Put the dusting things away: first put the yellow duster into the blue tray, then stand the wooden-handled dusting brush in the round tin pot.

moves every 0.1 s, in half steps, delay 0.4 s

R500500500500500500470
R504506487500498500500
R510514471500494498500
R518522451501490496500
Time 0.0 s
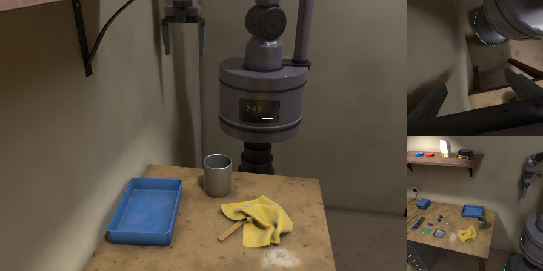C527 R481574535500600500598500481110e546467561

R524528437499488494500
R529534424499486494500
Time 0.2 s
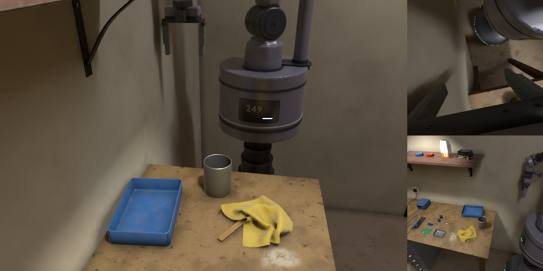C527 R481574535500600500598500481110e546467561

R532538415499482494500
R533540411499480494500
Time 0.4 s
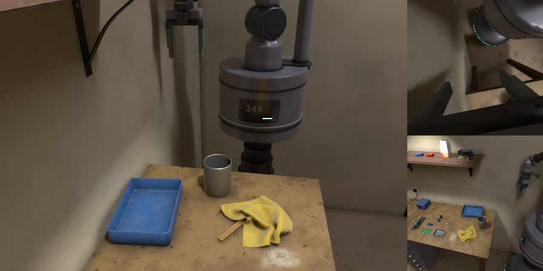C527 R483576531501600501599499484081e545467560

R535542409499480494500
R537544409500480496500
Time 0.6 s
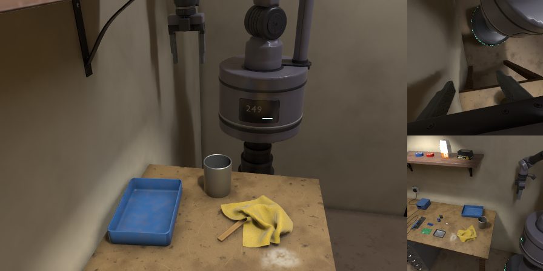C527 R485578525502600501599498488080e542467557

R537546407500480496500
R539546407500480496500
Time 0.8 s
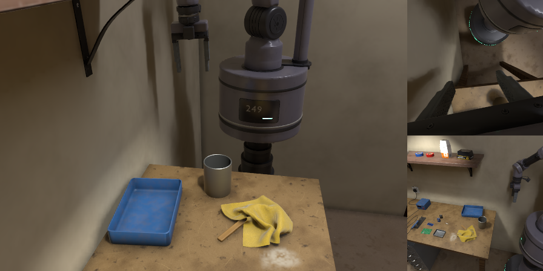C527 R489584514505600503600495496080e538468553

R537544409498478498500
R537544409498478498500
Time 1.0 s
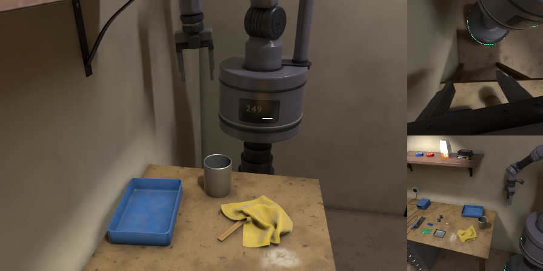C527 R492587506506600504600494502080e534470546

R539546409498478498500
R539548409498478498500
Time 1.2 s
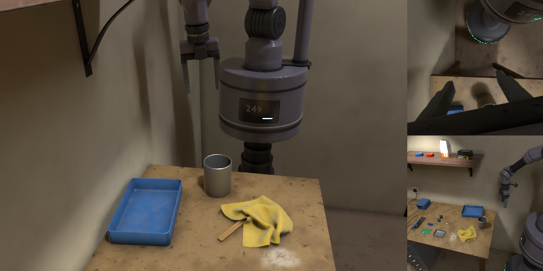C527 R497594494507600506599492511080e531473538

R537548409498480500500
R537548409496480500500
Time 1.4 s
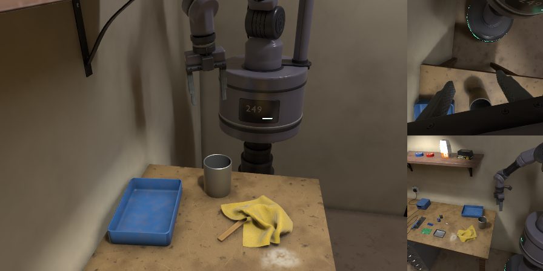C527 R502598484507599507598492520080e530476530

R539550411496480500500
R539550411494480501500
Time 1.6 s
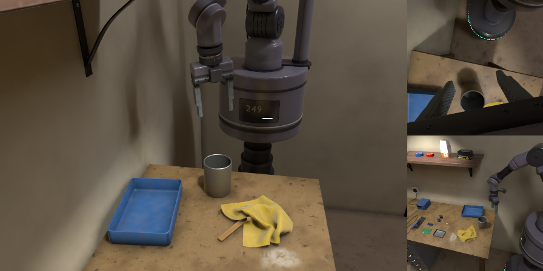C527 R506604474507599509596491528080e529481522

R539550411494480501500
R539550411494480501500
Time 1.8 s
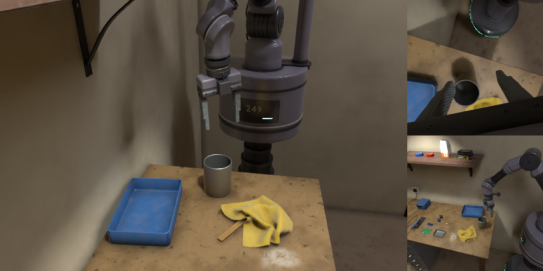C527 R509608466506599509594491533080e530486514

R539552411492482501500
R540552415492484501500
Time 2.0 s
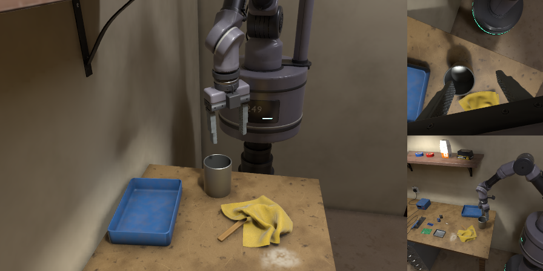C527 R515614454505599509590492542080e531492506

R538552417490484503500
R535550423490486503500
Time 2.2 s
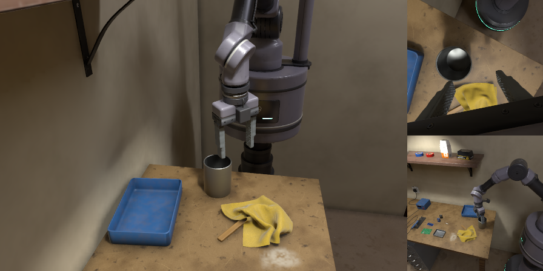C527 R518618447504600509588492547080e533499499

R534548431490488501500
R527542444492490501500
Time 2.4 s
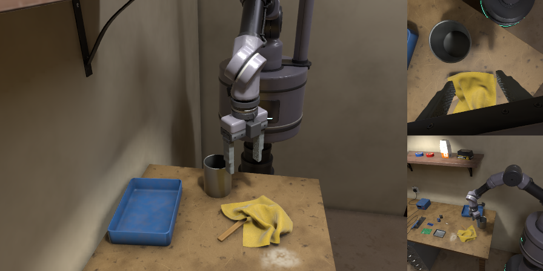C527 R524626435503600507583494555080e535506493

R521536457492492501500
R513524472
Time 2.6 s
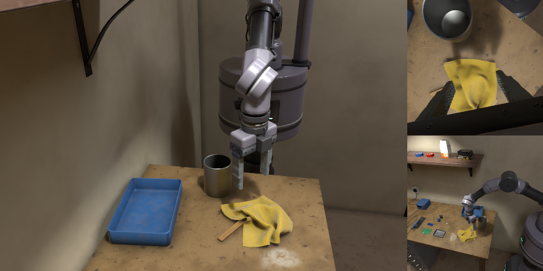C527 R528631426501600505580496560080e538514487

hold
hold
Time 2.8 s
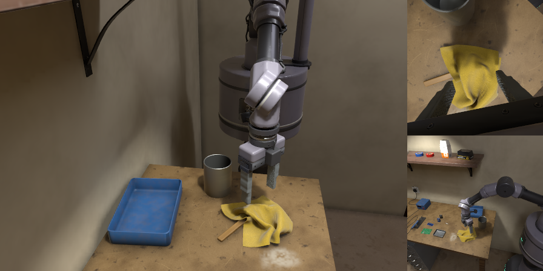C527 R532636420500600503577498563080e540522484

hold
hold
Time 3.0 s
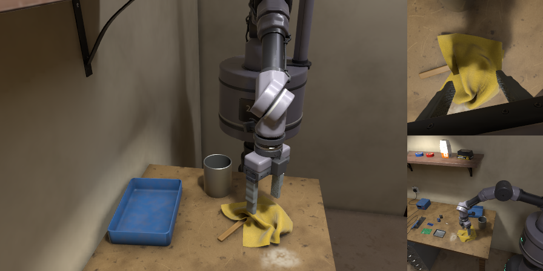C527 R534640416500600501576499565080e542527482

R500516498500498500500
R500532496
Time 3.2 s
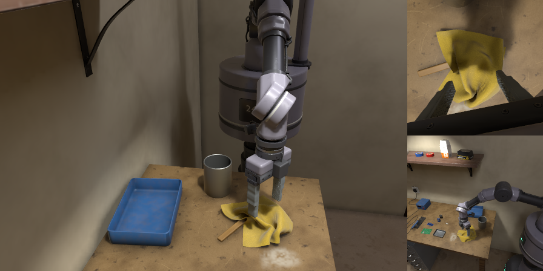C527 R534640415500600500576500565080e542529481

R500548496
R500554496500500500460
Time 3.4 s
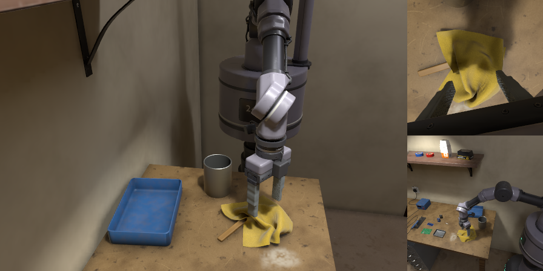C527 R534640415500600500576500565080e542529481

R500542498498500500460
R500524500498500500460
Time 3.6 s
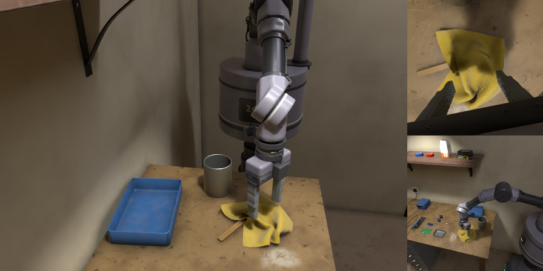C527 R534643415500600500575500566080e542530481

R500508500500500500460
R500502498500500500490
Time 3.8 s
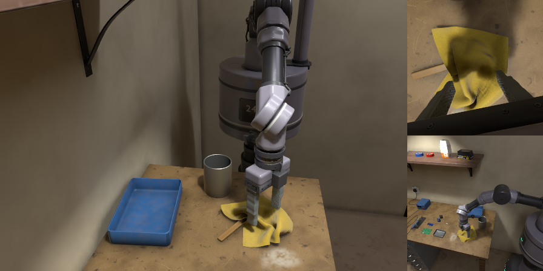C527 R534648415500600501575500566080e542534480

R500500500500500500490
R500500500500500500490
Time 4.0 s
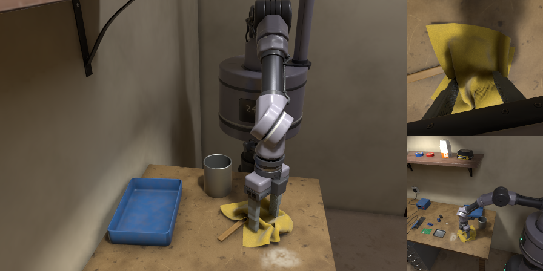C527 R534652414500600500575500566057e542538479

R500500500500500500490
R500500500500500500490
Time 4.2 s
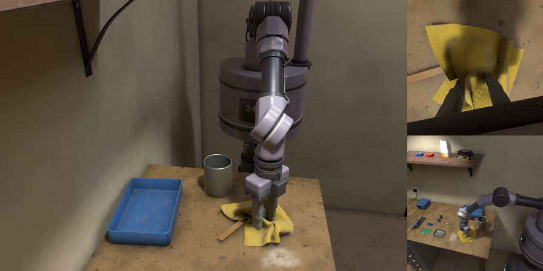C527 R534653414500600500575500566040e542539479

R500500500500500500490
R500500500500500500490
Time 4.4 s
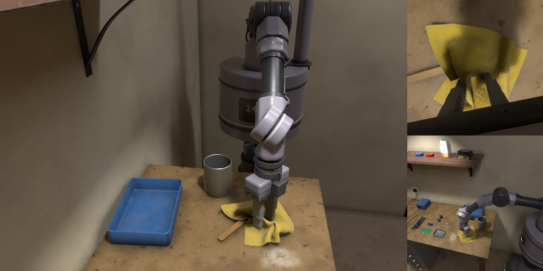C527 R534653414500600500575500566036e542539479

R500500500500500500492
R500500500500500500492
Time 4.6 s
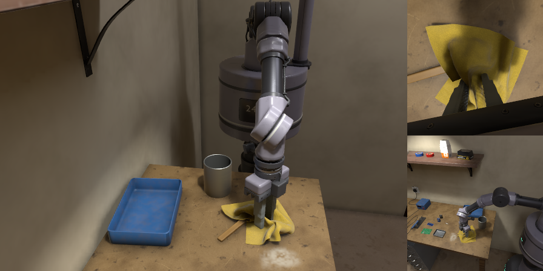C527 R534653414500600500575500566026e542539479

R500500500500500500495
hold
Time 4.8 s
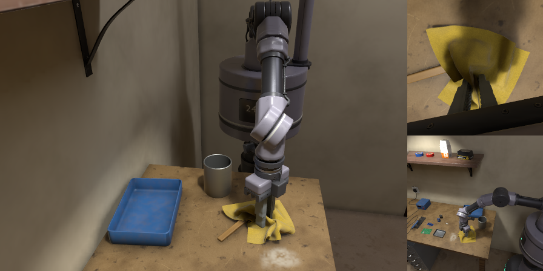C527 R534653414500600500575500566016e542539479

hold
hold
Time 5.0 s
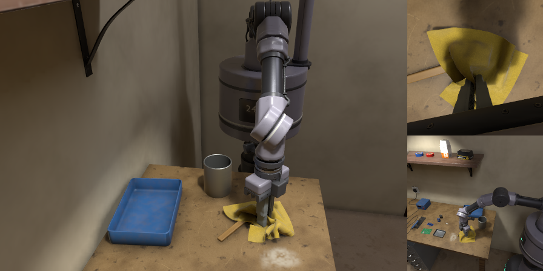C527 R534653414500600500575500566006e542539479

hold
R490476497498506498500
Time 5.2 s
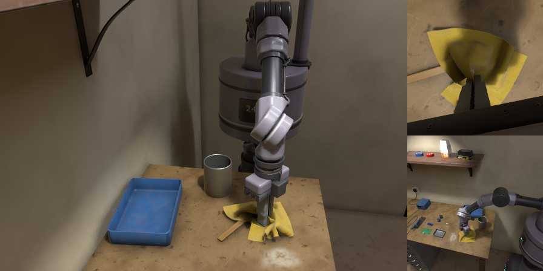C527 R534653414500600500575500566003e542539479

R479450494494512497500
R471430493491516495500
R463418492491518495500
R451414492489522495500
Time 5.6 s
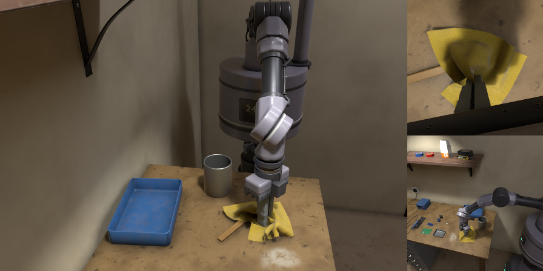C527 R534653414500600500576500565003e542539479

R439416493487526496500
R425424495486528498500
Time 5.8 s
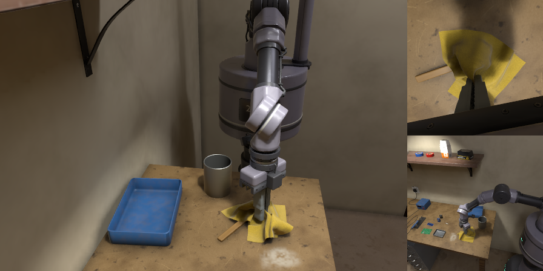C527 R531646413502600497579501561003e540534480

R415434496484528502500
R405444499484528504500
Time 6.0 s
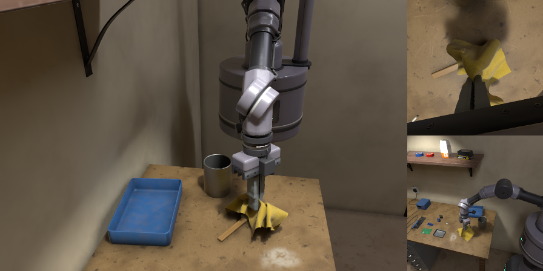C527 R526636412503600492583502555003e538527482

R398454504485530506500
R395466513485530508500
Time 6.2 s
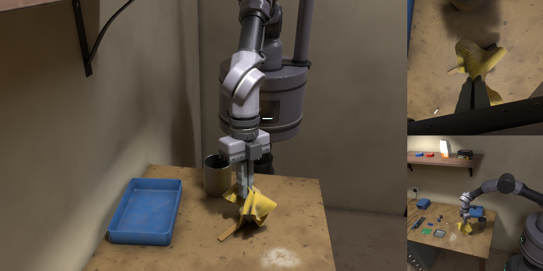C527 R521629412504599488587503548003e534520486

R393474517487530510500
R392482523489528509500
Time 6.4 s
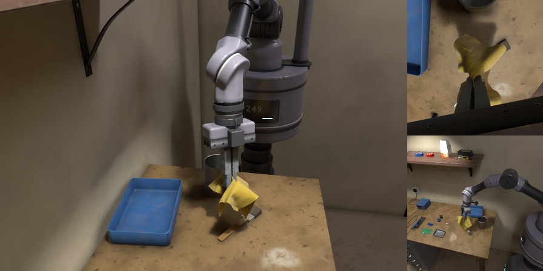C527 R512622411502598482592505538003e530514489

R392490525489528509500
R395498529489526509500
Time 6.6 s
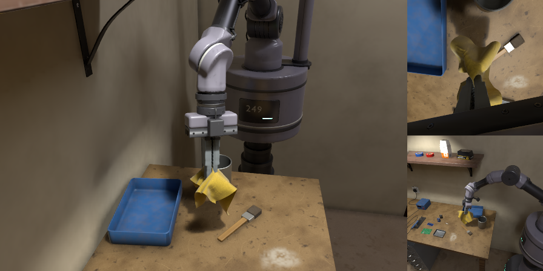C527 R500616412498597476596508527003e526511493

R401504528491522509500
R420514524495518505500
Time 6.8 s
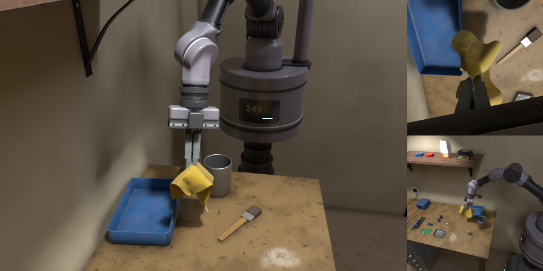C527 R488613414493595471598512516003e522508496

R442520519496516502500
R469516510
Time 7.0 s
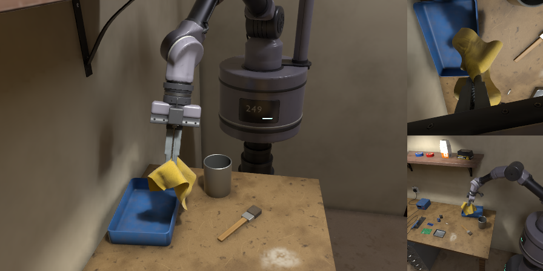C527 R474612417485593468599516502003e518508498

R490506503
hold
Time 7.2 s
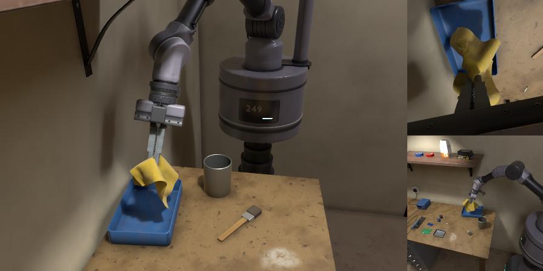C527 R463613420481592466598518494003e514508500

hold
hold
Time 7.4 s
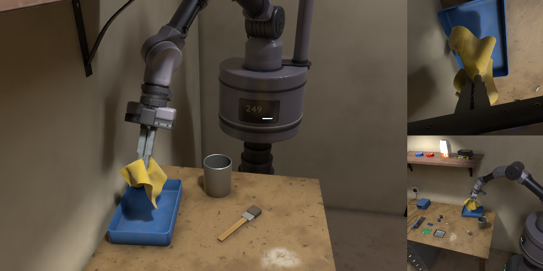C527 R459614422479592466598518490003e511510501

hold
hold
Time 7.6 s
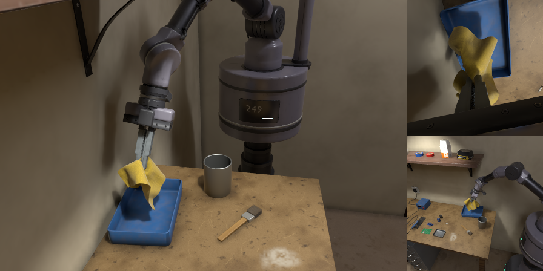C527 R457615422478592466598519489003e510511501

hold
hold
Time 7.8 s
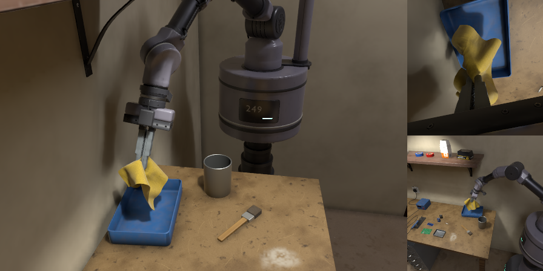C527 R457615422478592466598519489003e510511501

hold
hold
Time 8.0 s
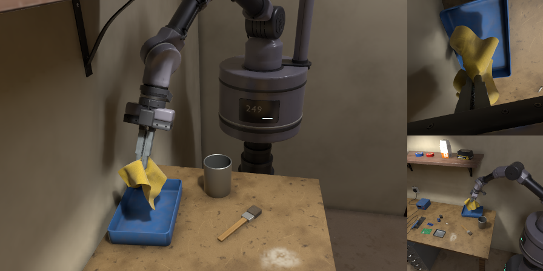C527 R457615422478592466598519489003e510511501

hold
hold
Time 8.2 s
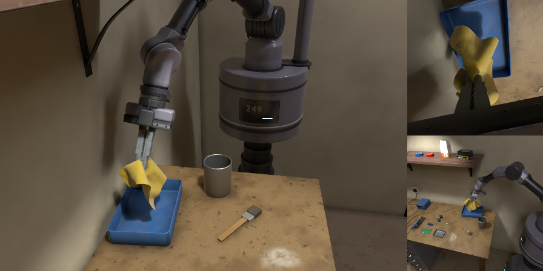C527 R457615422478592466598519489003e510511501

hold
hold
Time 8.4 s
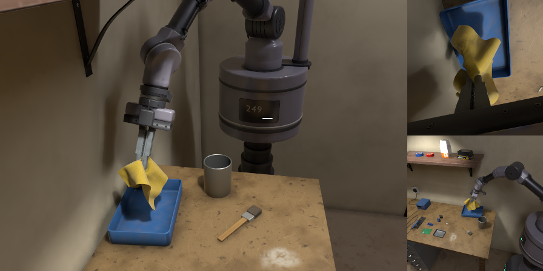C527 R457615422478592466598519489003e510511501

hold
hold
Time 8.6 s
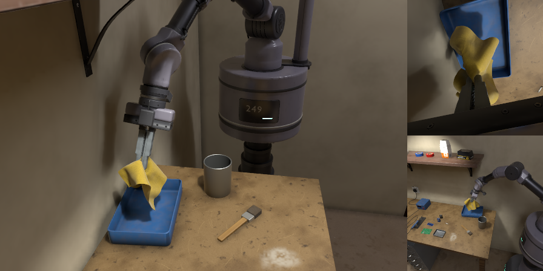C527 R457615422478592466598519489003e510511501

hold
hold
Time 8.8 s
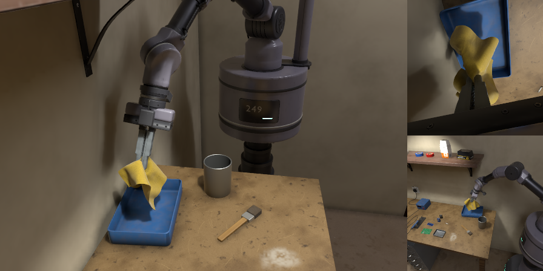C527 R457615422478592466598519489003e510511501

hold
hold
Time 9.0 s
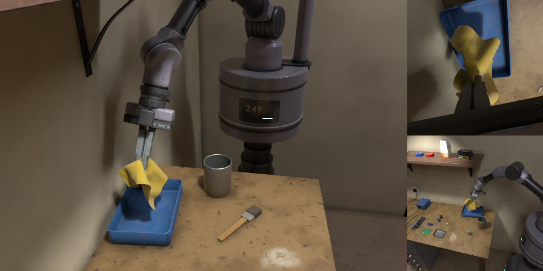C527 R457615422478592466598519489003e510511501

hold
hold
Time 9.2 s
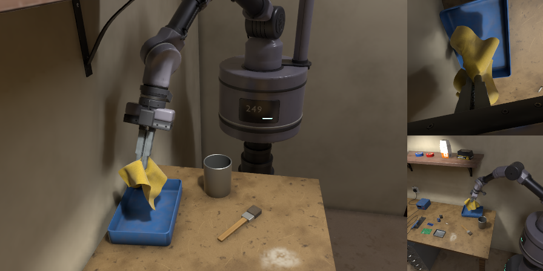C527 R457615422478592466598519489003e510511501

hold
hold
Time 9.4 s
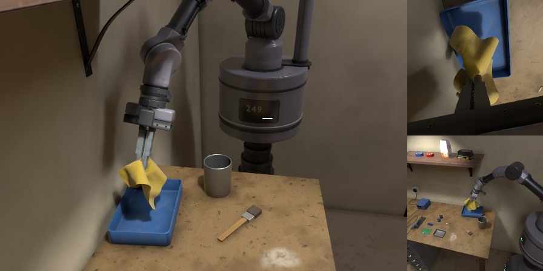C527 R457615422478592466598519489003e510511501

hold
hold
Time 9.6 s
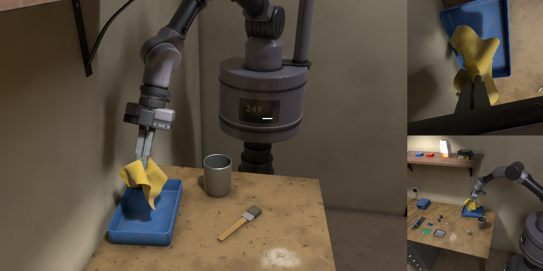C527 R457615422478592466598519489003e510511501

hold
R500514500
R500534500
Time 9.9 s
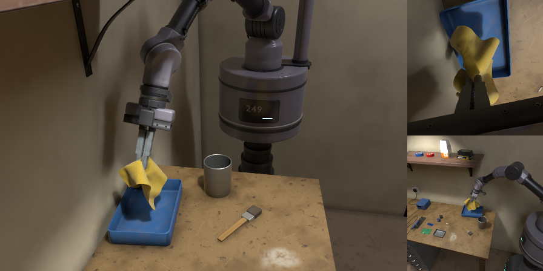C527 R457615422478592466598519489003e510511501

R500560498
R500580498
R500592498498500502500
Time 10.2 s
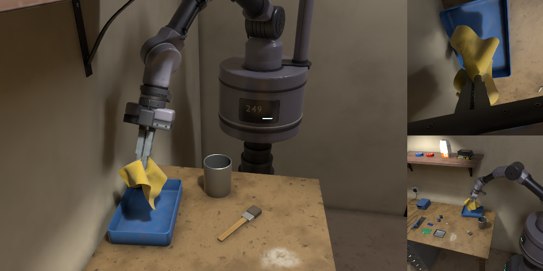C527 R457615422478592466598519489003e510511501

R500596500
R500586500
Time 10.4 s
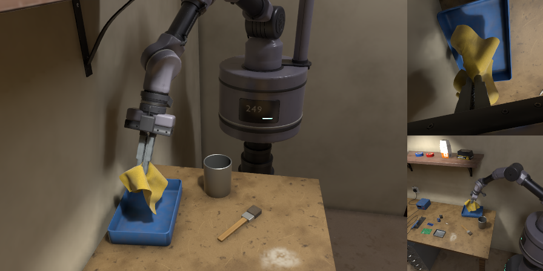C527 R457620422478592466598519489003e510513500

R500570500498500500540
R500544500498500500540
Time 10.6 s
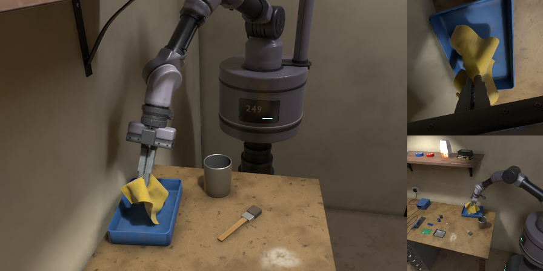C527 R457630422479592467598519489003e508518498

R500522500500500500540
R500508500500500502540
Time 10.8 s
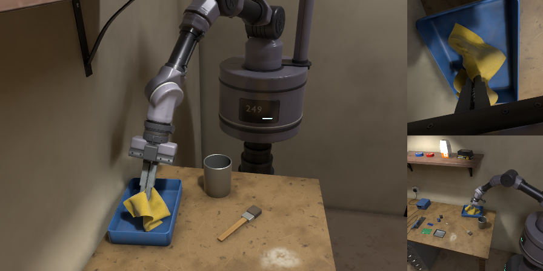C527 R457641422478592466598519489003e507525496

R500504500500500502539
hold
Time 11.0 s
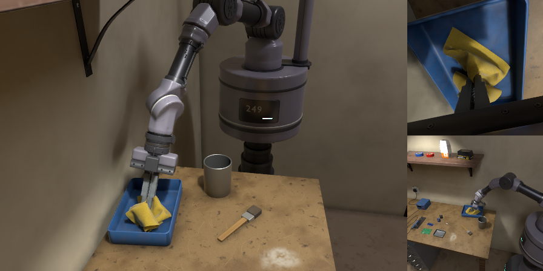C527 R458646422478592466598519489003e506531494

hold
hold
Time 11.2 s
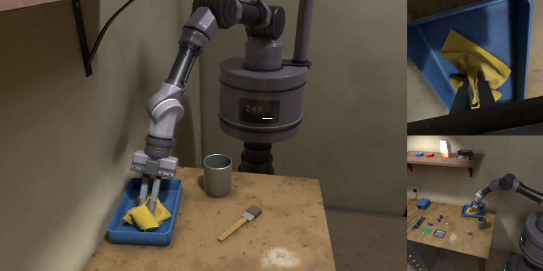C527 R458649422478592466598519489024e506533494

hold
hold
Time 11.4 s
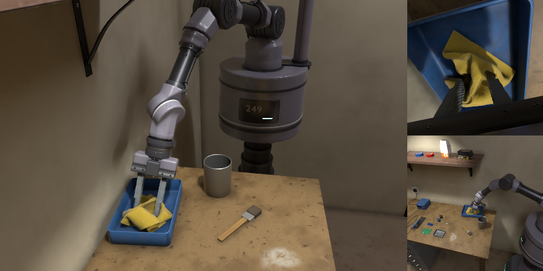C527 R458649422478591466597520489043e506533494

R508472499500504496500
R518446496501510492500
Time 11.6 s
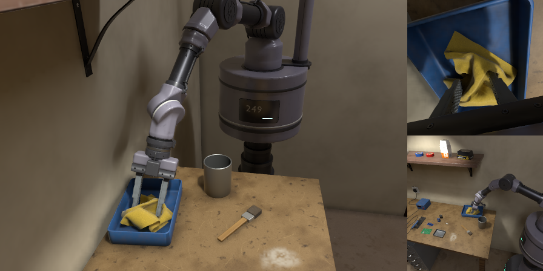C527 R458649422478591466597520489052e506533494

R530432494503512490500
R540432495503514490500
R554444495504516487500
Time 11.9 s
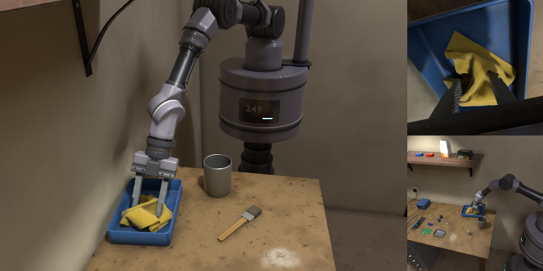C527 R458649422478591466597520489052e506533494

R564460494508518487500
R574478495510520485500
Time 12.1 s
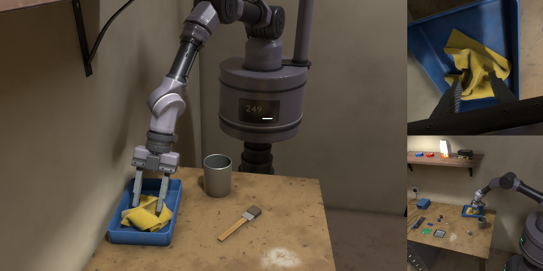C527 R459645421479592466598518487052e507529494

R580490494510522485500
R584500496510522485500
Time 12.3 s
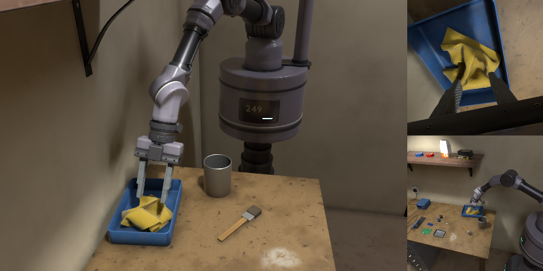C527 R464636421481593469597514481052e510523495

R588510495510524487500
R590518497510524487500
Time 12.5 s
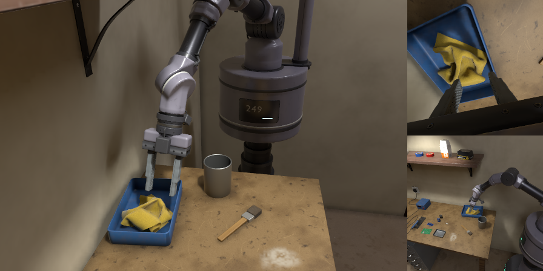C527 R470632420483595472596510475052e513519494

R591522499510522487500
R589528499513522488500
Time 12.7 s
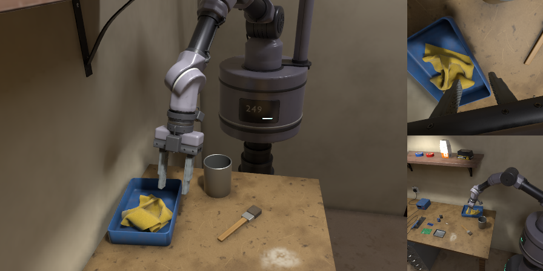C527 R479630420486596477594505467052e517518493

R586532498513522490500
R580532498509520491500
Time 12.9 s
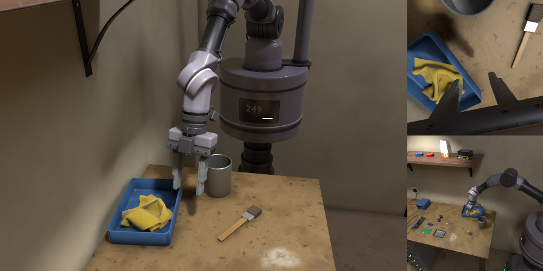C527 R486631420489597480592503461052e521518491

R573532501509520491500
R563532502507518493500
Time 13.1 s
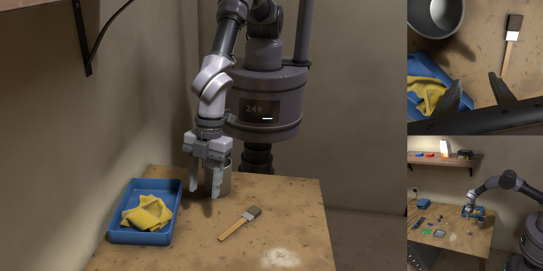C527 R498634420492599486587500451052e526519489

R554532499507516493500
R540530499505512495500
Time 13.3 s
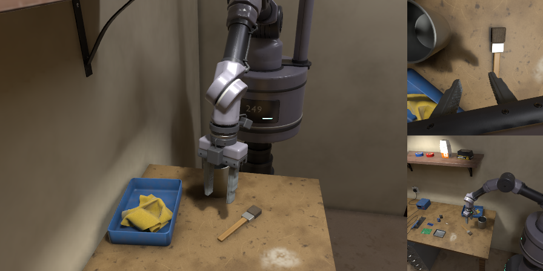C527 R508637419494600492582500443052e530522486

R524526499504508498500
R510516501
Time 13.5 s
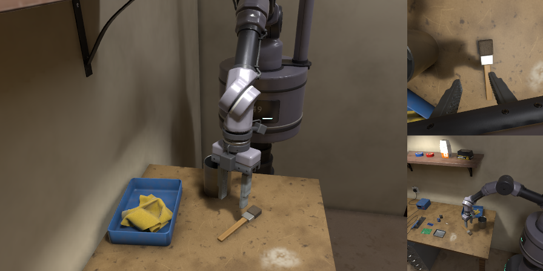C527 R514640419496600494579500439052e533525484

R502504502500502498500
hold
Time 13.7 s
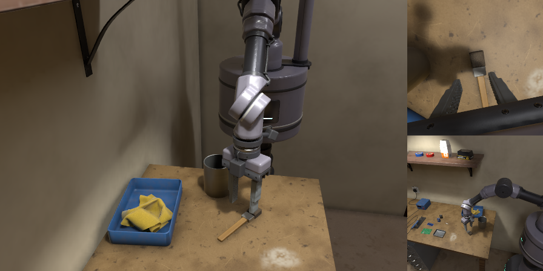C527 R522644420499600499573500432052e536528482

hold
R500506500
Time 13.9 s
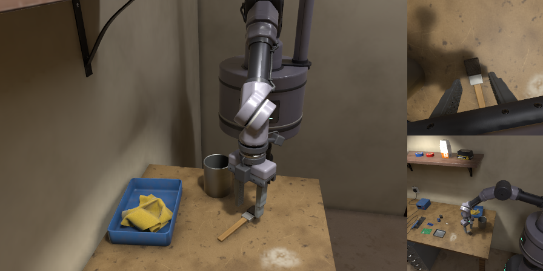C527 R525647420499600500571501430052e537531481

R498512500
R498518500
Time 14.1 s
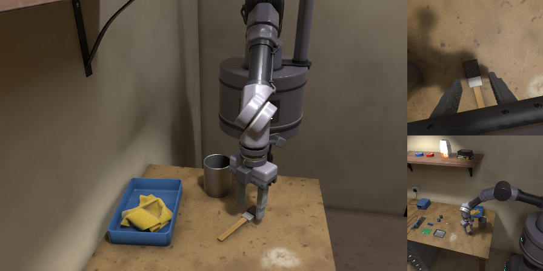C527 R526648420500600500571500429052e537531481

R500522500500498500460
R500516500498498500460
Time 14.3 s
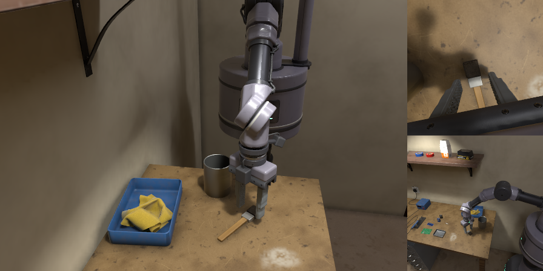C527 R526648420500600500570500429052e537531481

R500510500498500500460
hold
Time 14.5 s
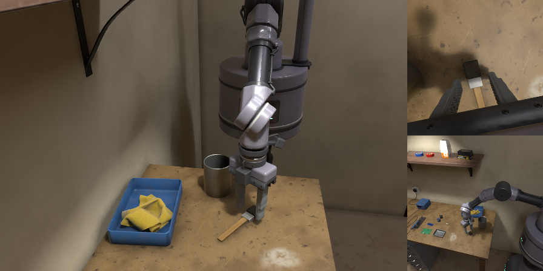C527 R525649420500600500570500429052e537532481

R500502500500500500460
R500500500500500500490
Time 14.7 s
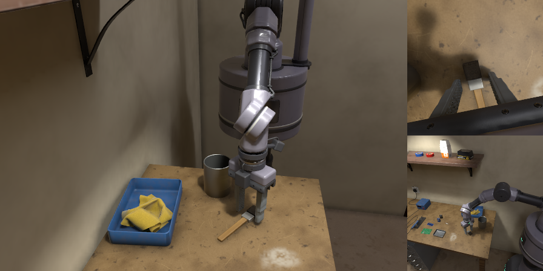C527 R525652420500600501571500429052e537534481

R500500500500500500490
R500500500500500500490
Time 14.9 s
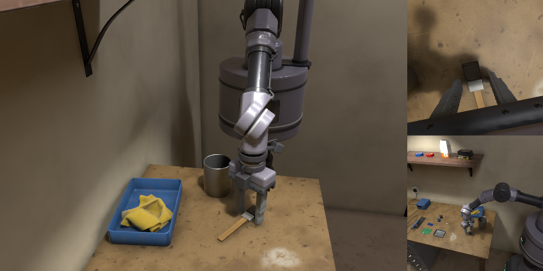C527 R525653420500600500571500429042e537534481

hold
hold
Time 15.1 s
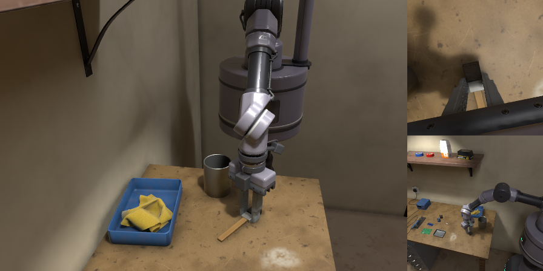C527 R525653420500600500571500429028e537534481

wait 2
R499490504504494501500
R497478510508486503500
R498468514515480504500
R496462519517476506500
R495458523519472506500
R493454527523470505500
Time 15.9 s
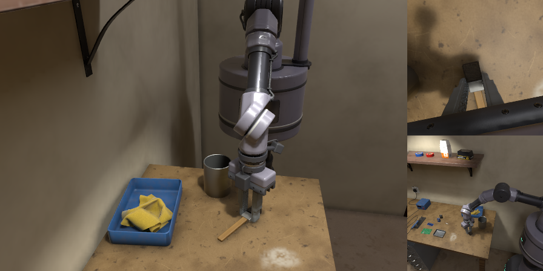C527 R525653420500600500571500430028e537534481

R491454529525470507500
R490454531525470507500
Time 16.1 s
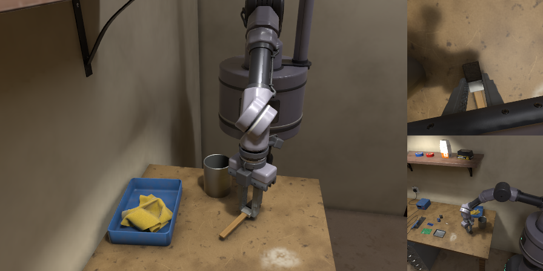C527 R525649422498600505577505437028e538533481

R488452532525472507500
R486450532525472507500
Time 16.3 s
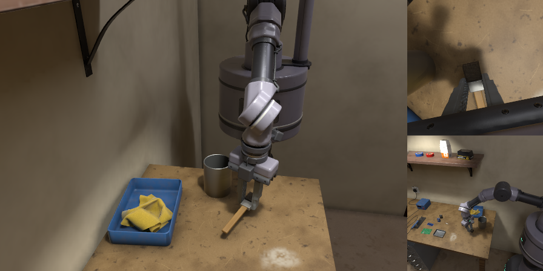C527 R524644424495599511583510446028e539531481

R486452532527472507500
R484452532527472507500
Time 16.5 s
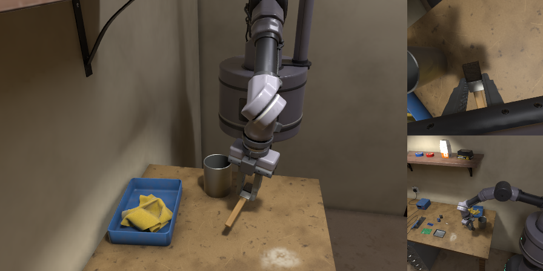C527 R523639427491598519589517457028e540530481

R482452532527472507500
R482452530529472507500
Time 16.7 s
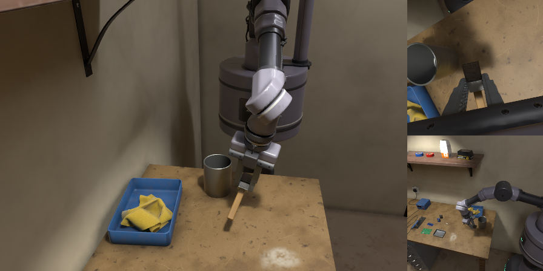C527 R522635430487596524592521465028e541529481

R480454531529474509500
R479454529529474509500
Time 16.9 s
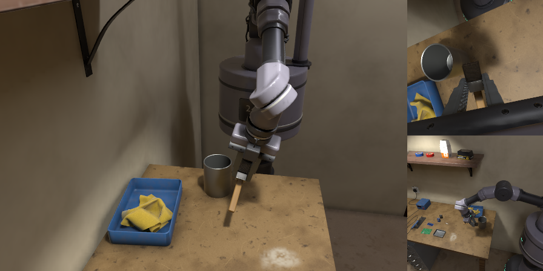C527 R520628434481593533594526481028e542528481

R479454529529474507500
R479456529529474507500
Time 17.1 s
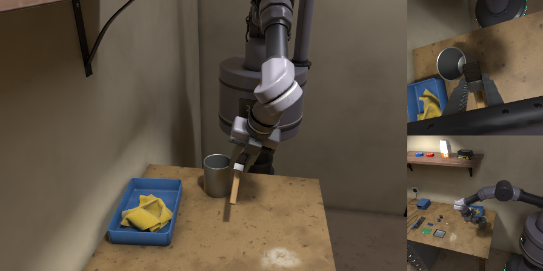C527 R518623437475589539595530493028e543527482

R477458527529474509500
R477460525529474509500
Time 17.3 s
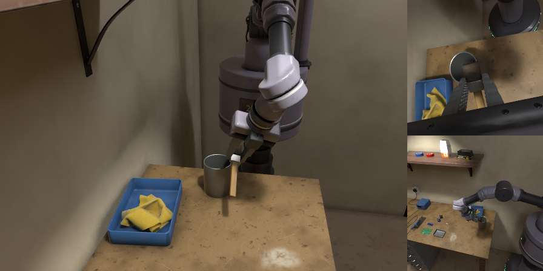C527 R516618441468584545594532506028e545526482

R479462523531474506500
R478464521531474506500
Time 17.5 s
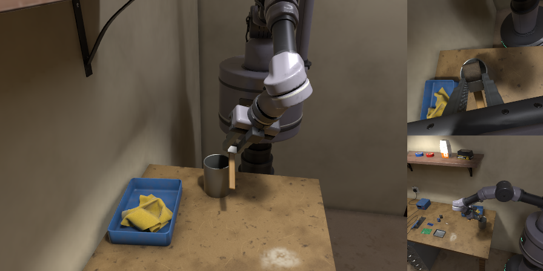C527 R514614443463579548593533516028e546526482

R478468519529476509500
R480470517529476509500
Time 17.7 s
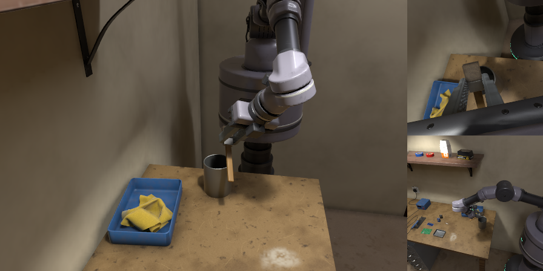C527 R511608446455572553589533532028e547525482

R482474514531476508500
R481478512531478506500
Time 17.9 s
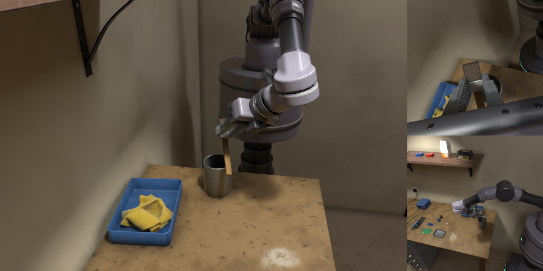C527 R509604449448565556585531544028e548524482

R481486510531478506500
R483490510531478506500
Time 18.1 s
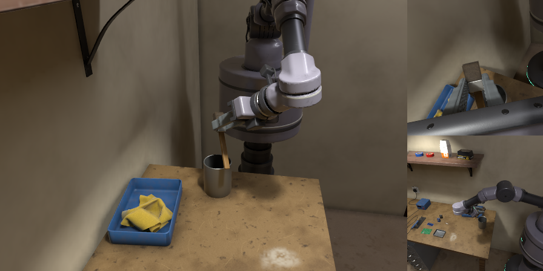C527 R506600451441557557579528554028e549524482

R487494508529478507500
R488498503525478507500
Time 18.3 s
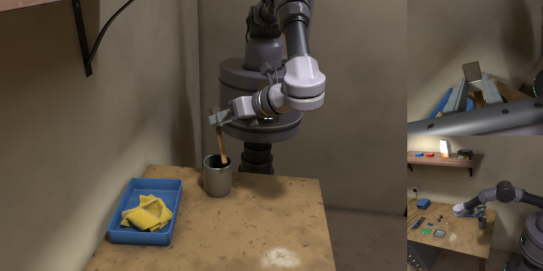C527 R504597452434549557573523565028e551524482

R490504503523482505500
R492506503519488504500
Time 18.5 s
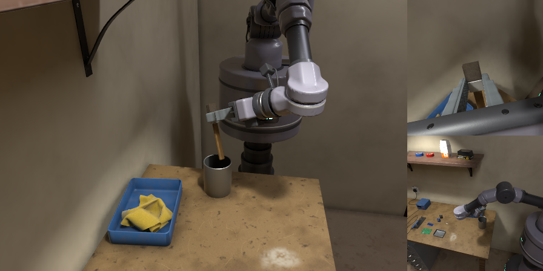C527 R502596454428541557567516573028e552525482

hold
R498500500502498500500
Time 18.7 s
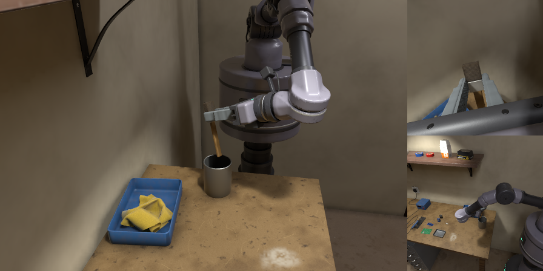C527 R501595455423533555560509579028e553526481

hold
hold
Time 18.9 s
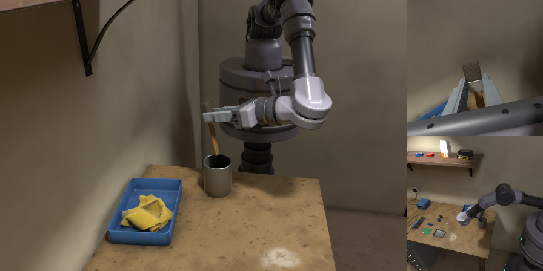C527 R499595455418526552554503584028e554527481

R500512500
R500528500
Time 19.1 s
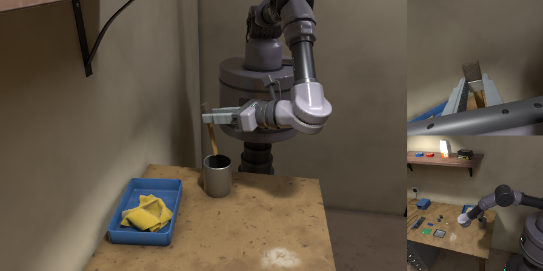C527 R499595455417523551552500585028e554528481

R500552498
R500572498
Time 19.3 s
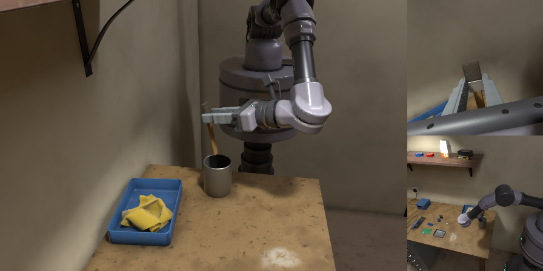C527 R499595455417523550552500586028e554527481

R500582500
R500582500
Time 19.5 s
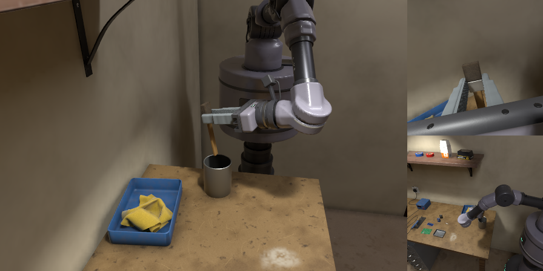C527 R499596455417524550552500586028e554528481

R500574500
R500558498
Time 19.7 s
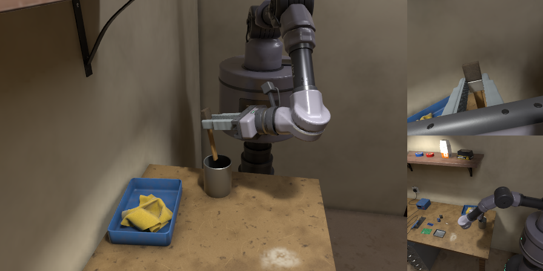C527 R499602455417523551552500585028e554533479

R500536498
R500520500500498500522
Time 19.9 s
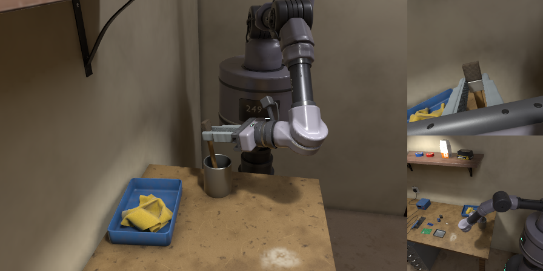C527 R499611455417523551552500585028e554540478

hold
hold
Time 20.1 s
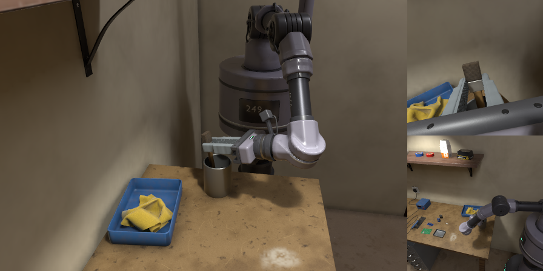C527 R499619455417523551552500585028e554548477

hold
hold
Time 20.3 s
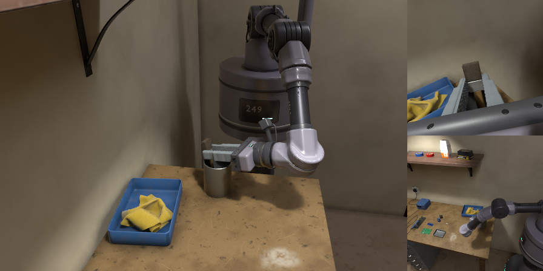C527 R499623455417523551552500585028e554552477

hold
hold
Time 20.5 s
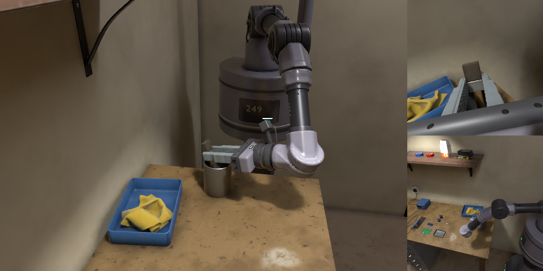C527 R499624455416523550551500586028e555553477

hold
R505496495
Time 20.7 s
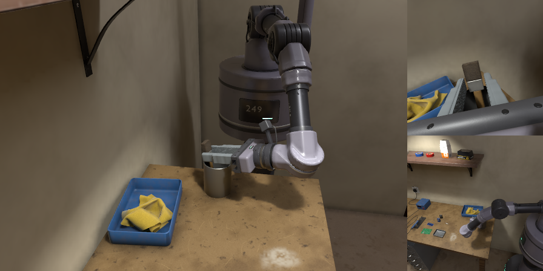C527 R499625455416523550551500586047e555553477

R515488490
R528478482
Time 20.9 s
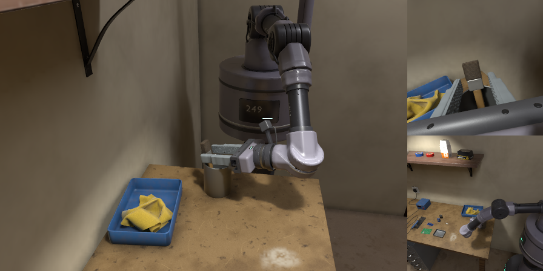C527 R499625455416523550551500586050e555553477

R539470475
R549462470
R554458467
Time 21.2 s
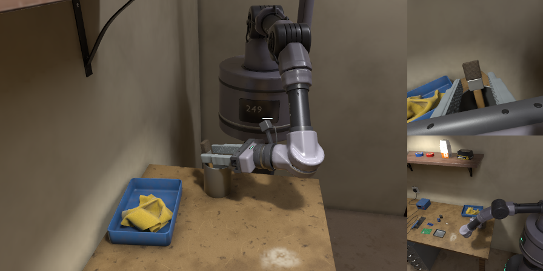C527 R499624454416523550551500586050e555553477

R553460469
R545466474
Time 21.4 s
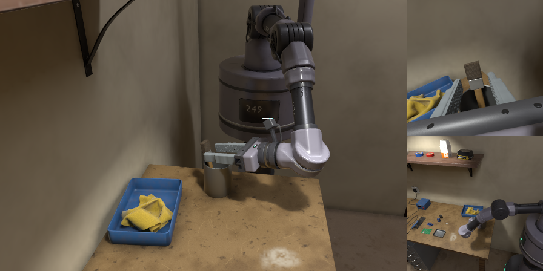C527 R502622452416523550551500586050e557552477

R530476482
R519486490
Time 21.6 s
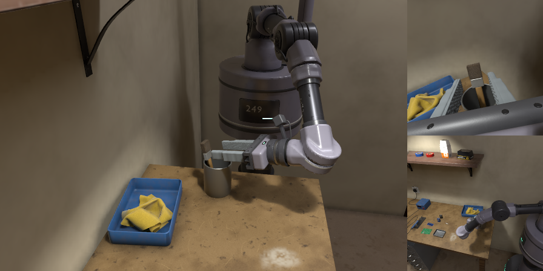C527 R506619450416523550551500586050e560552477

R507494495
hold
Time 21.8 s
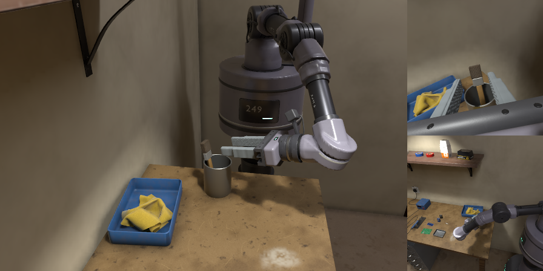C527 R514613446417524550551500586050e563553478

hold
R500500500
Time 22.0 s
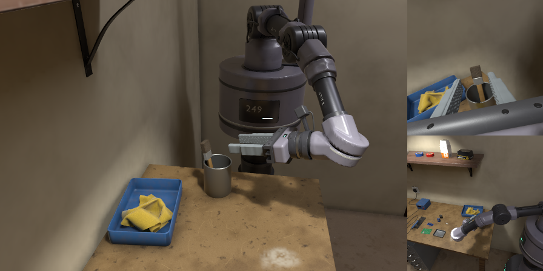C527 R517610443417524550551500586050e565555478

hold
hold
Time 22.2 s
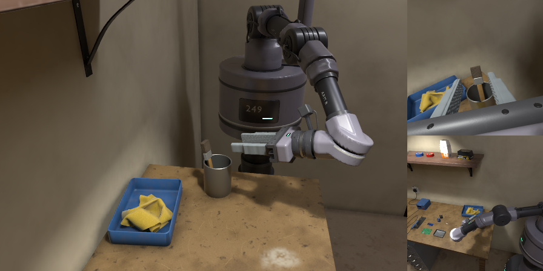C527 R519610443417523550551500586050e565556478

hold
hold
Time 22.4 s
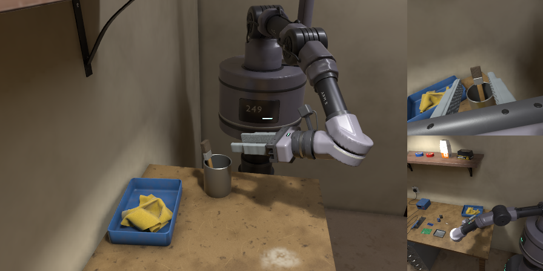C527 R518610443417523550551500586050e565556478

hold
hold
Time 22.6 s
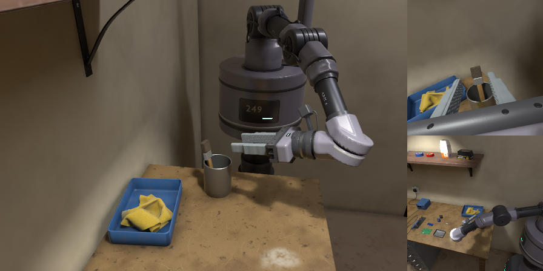C527 R518610443417523550551500586050e565556478

hold
hold
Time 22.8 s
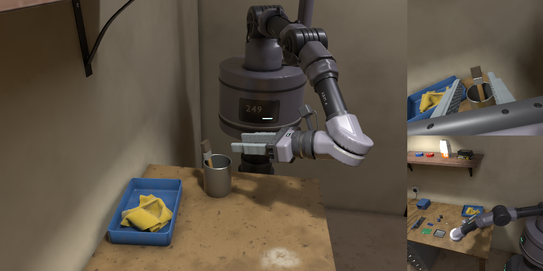C527 R518610443416523550551500586050e565556478

hold
hold
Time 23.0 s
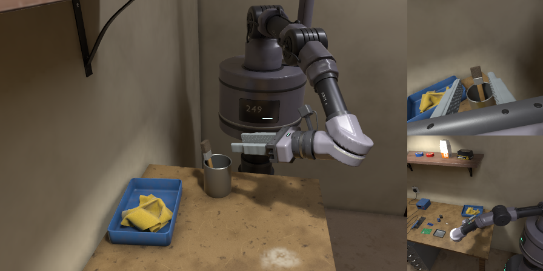C527 R518610443416523550551500586050e565556478

hold
hold
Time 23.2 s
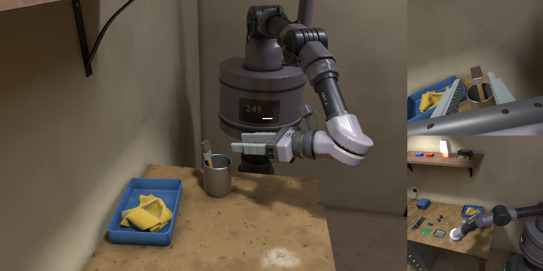C527 R518610443416523550551500586050e565556478

done
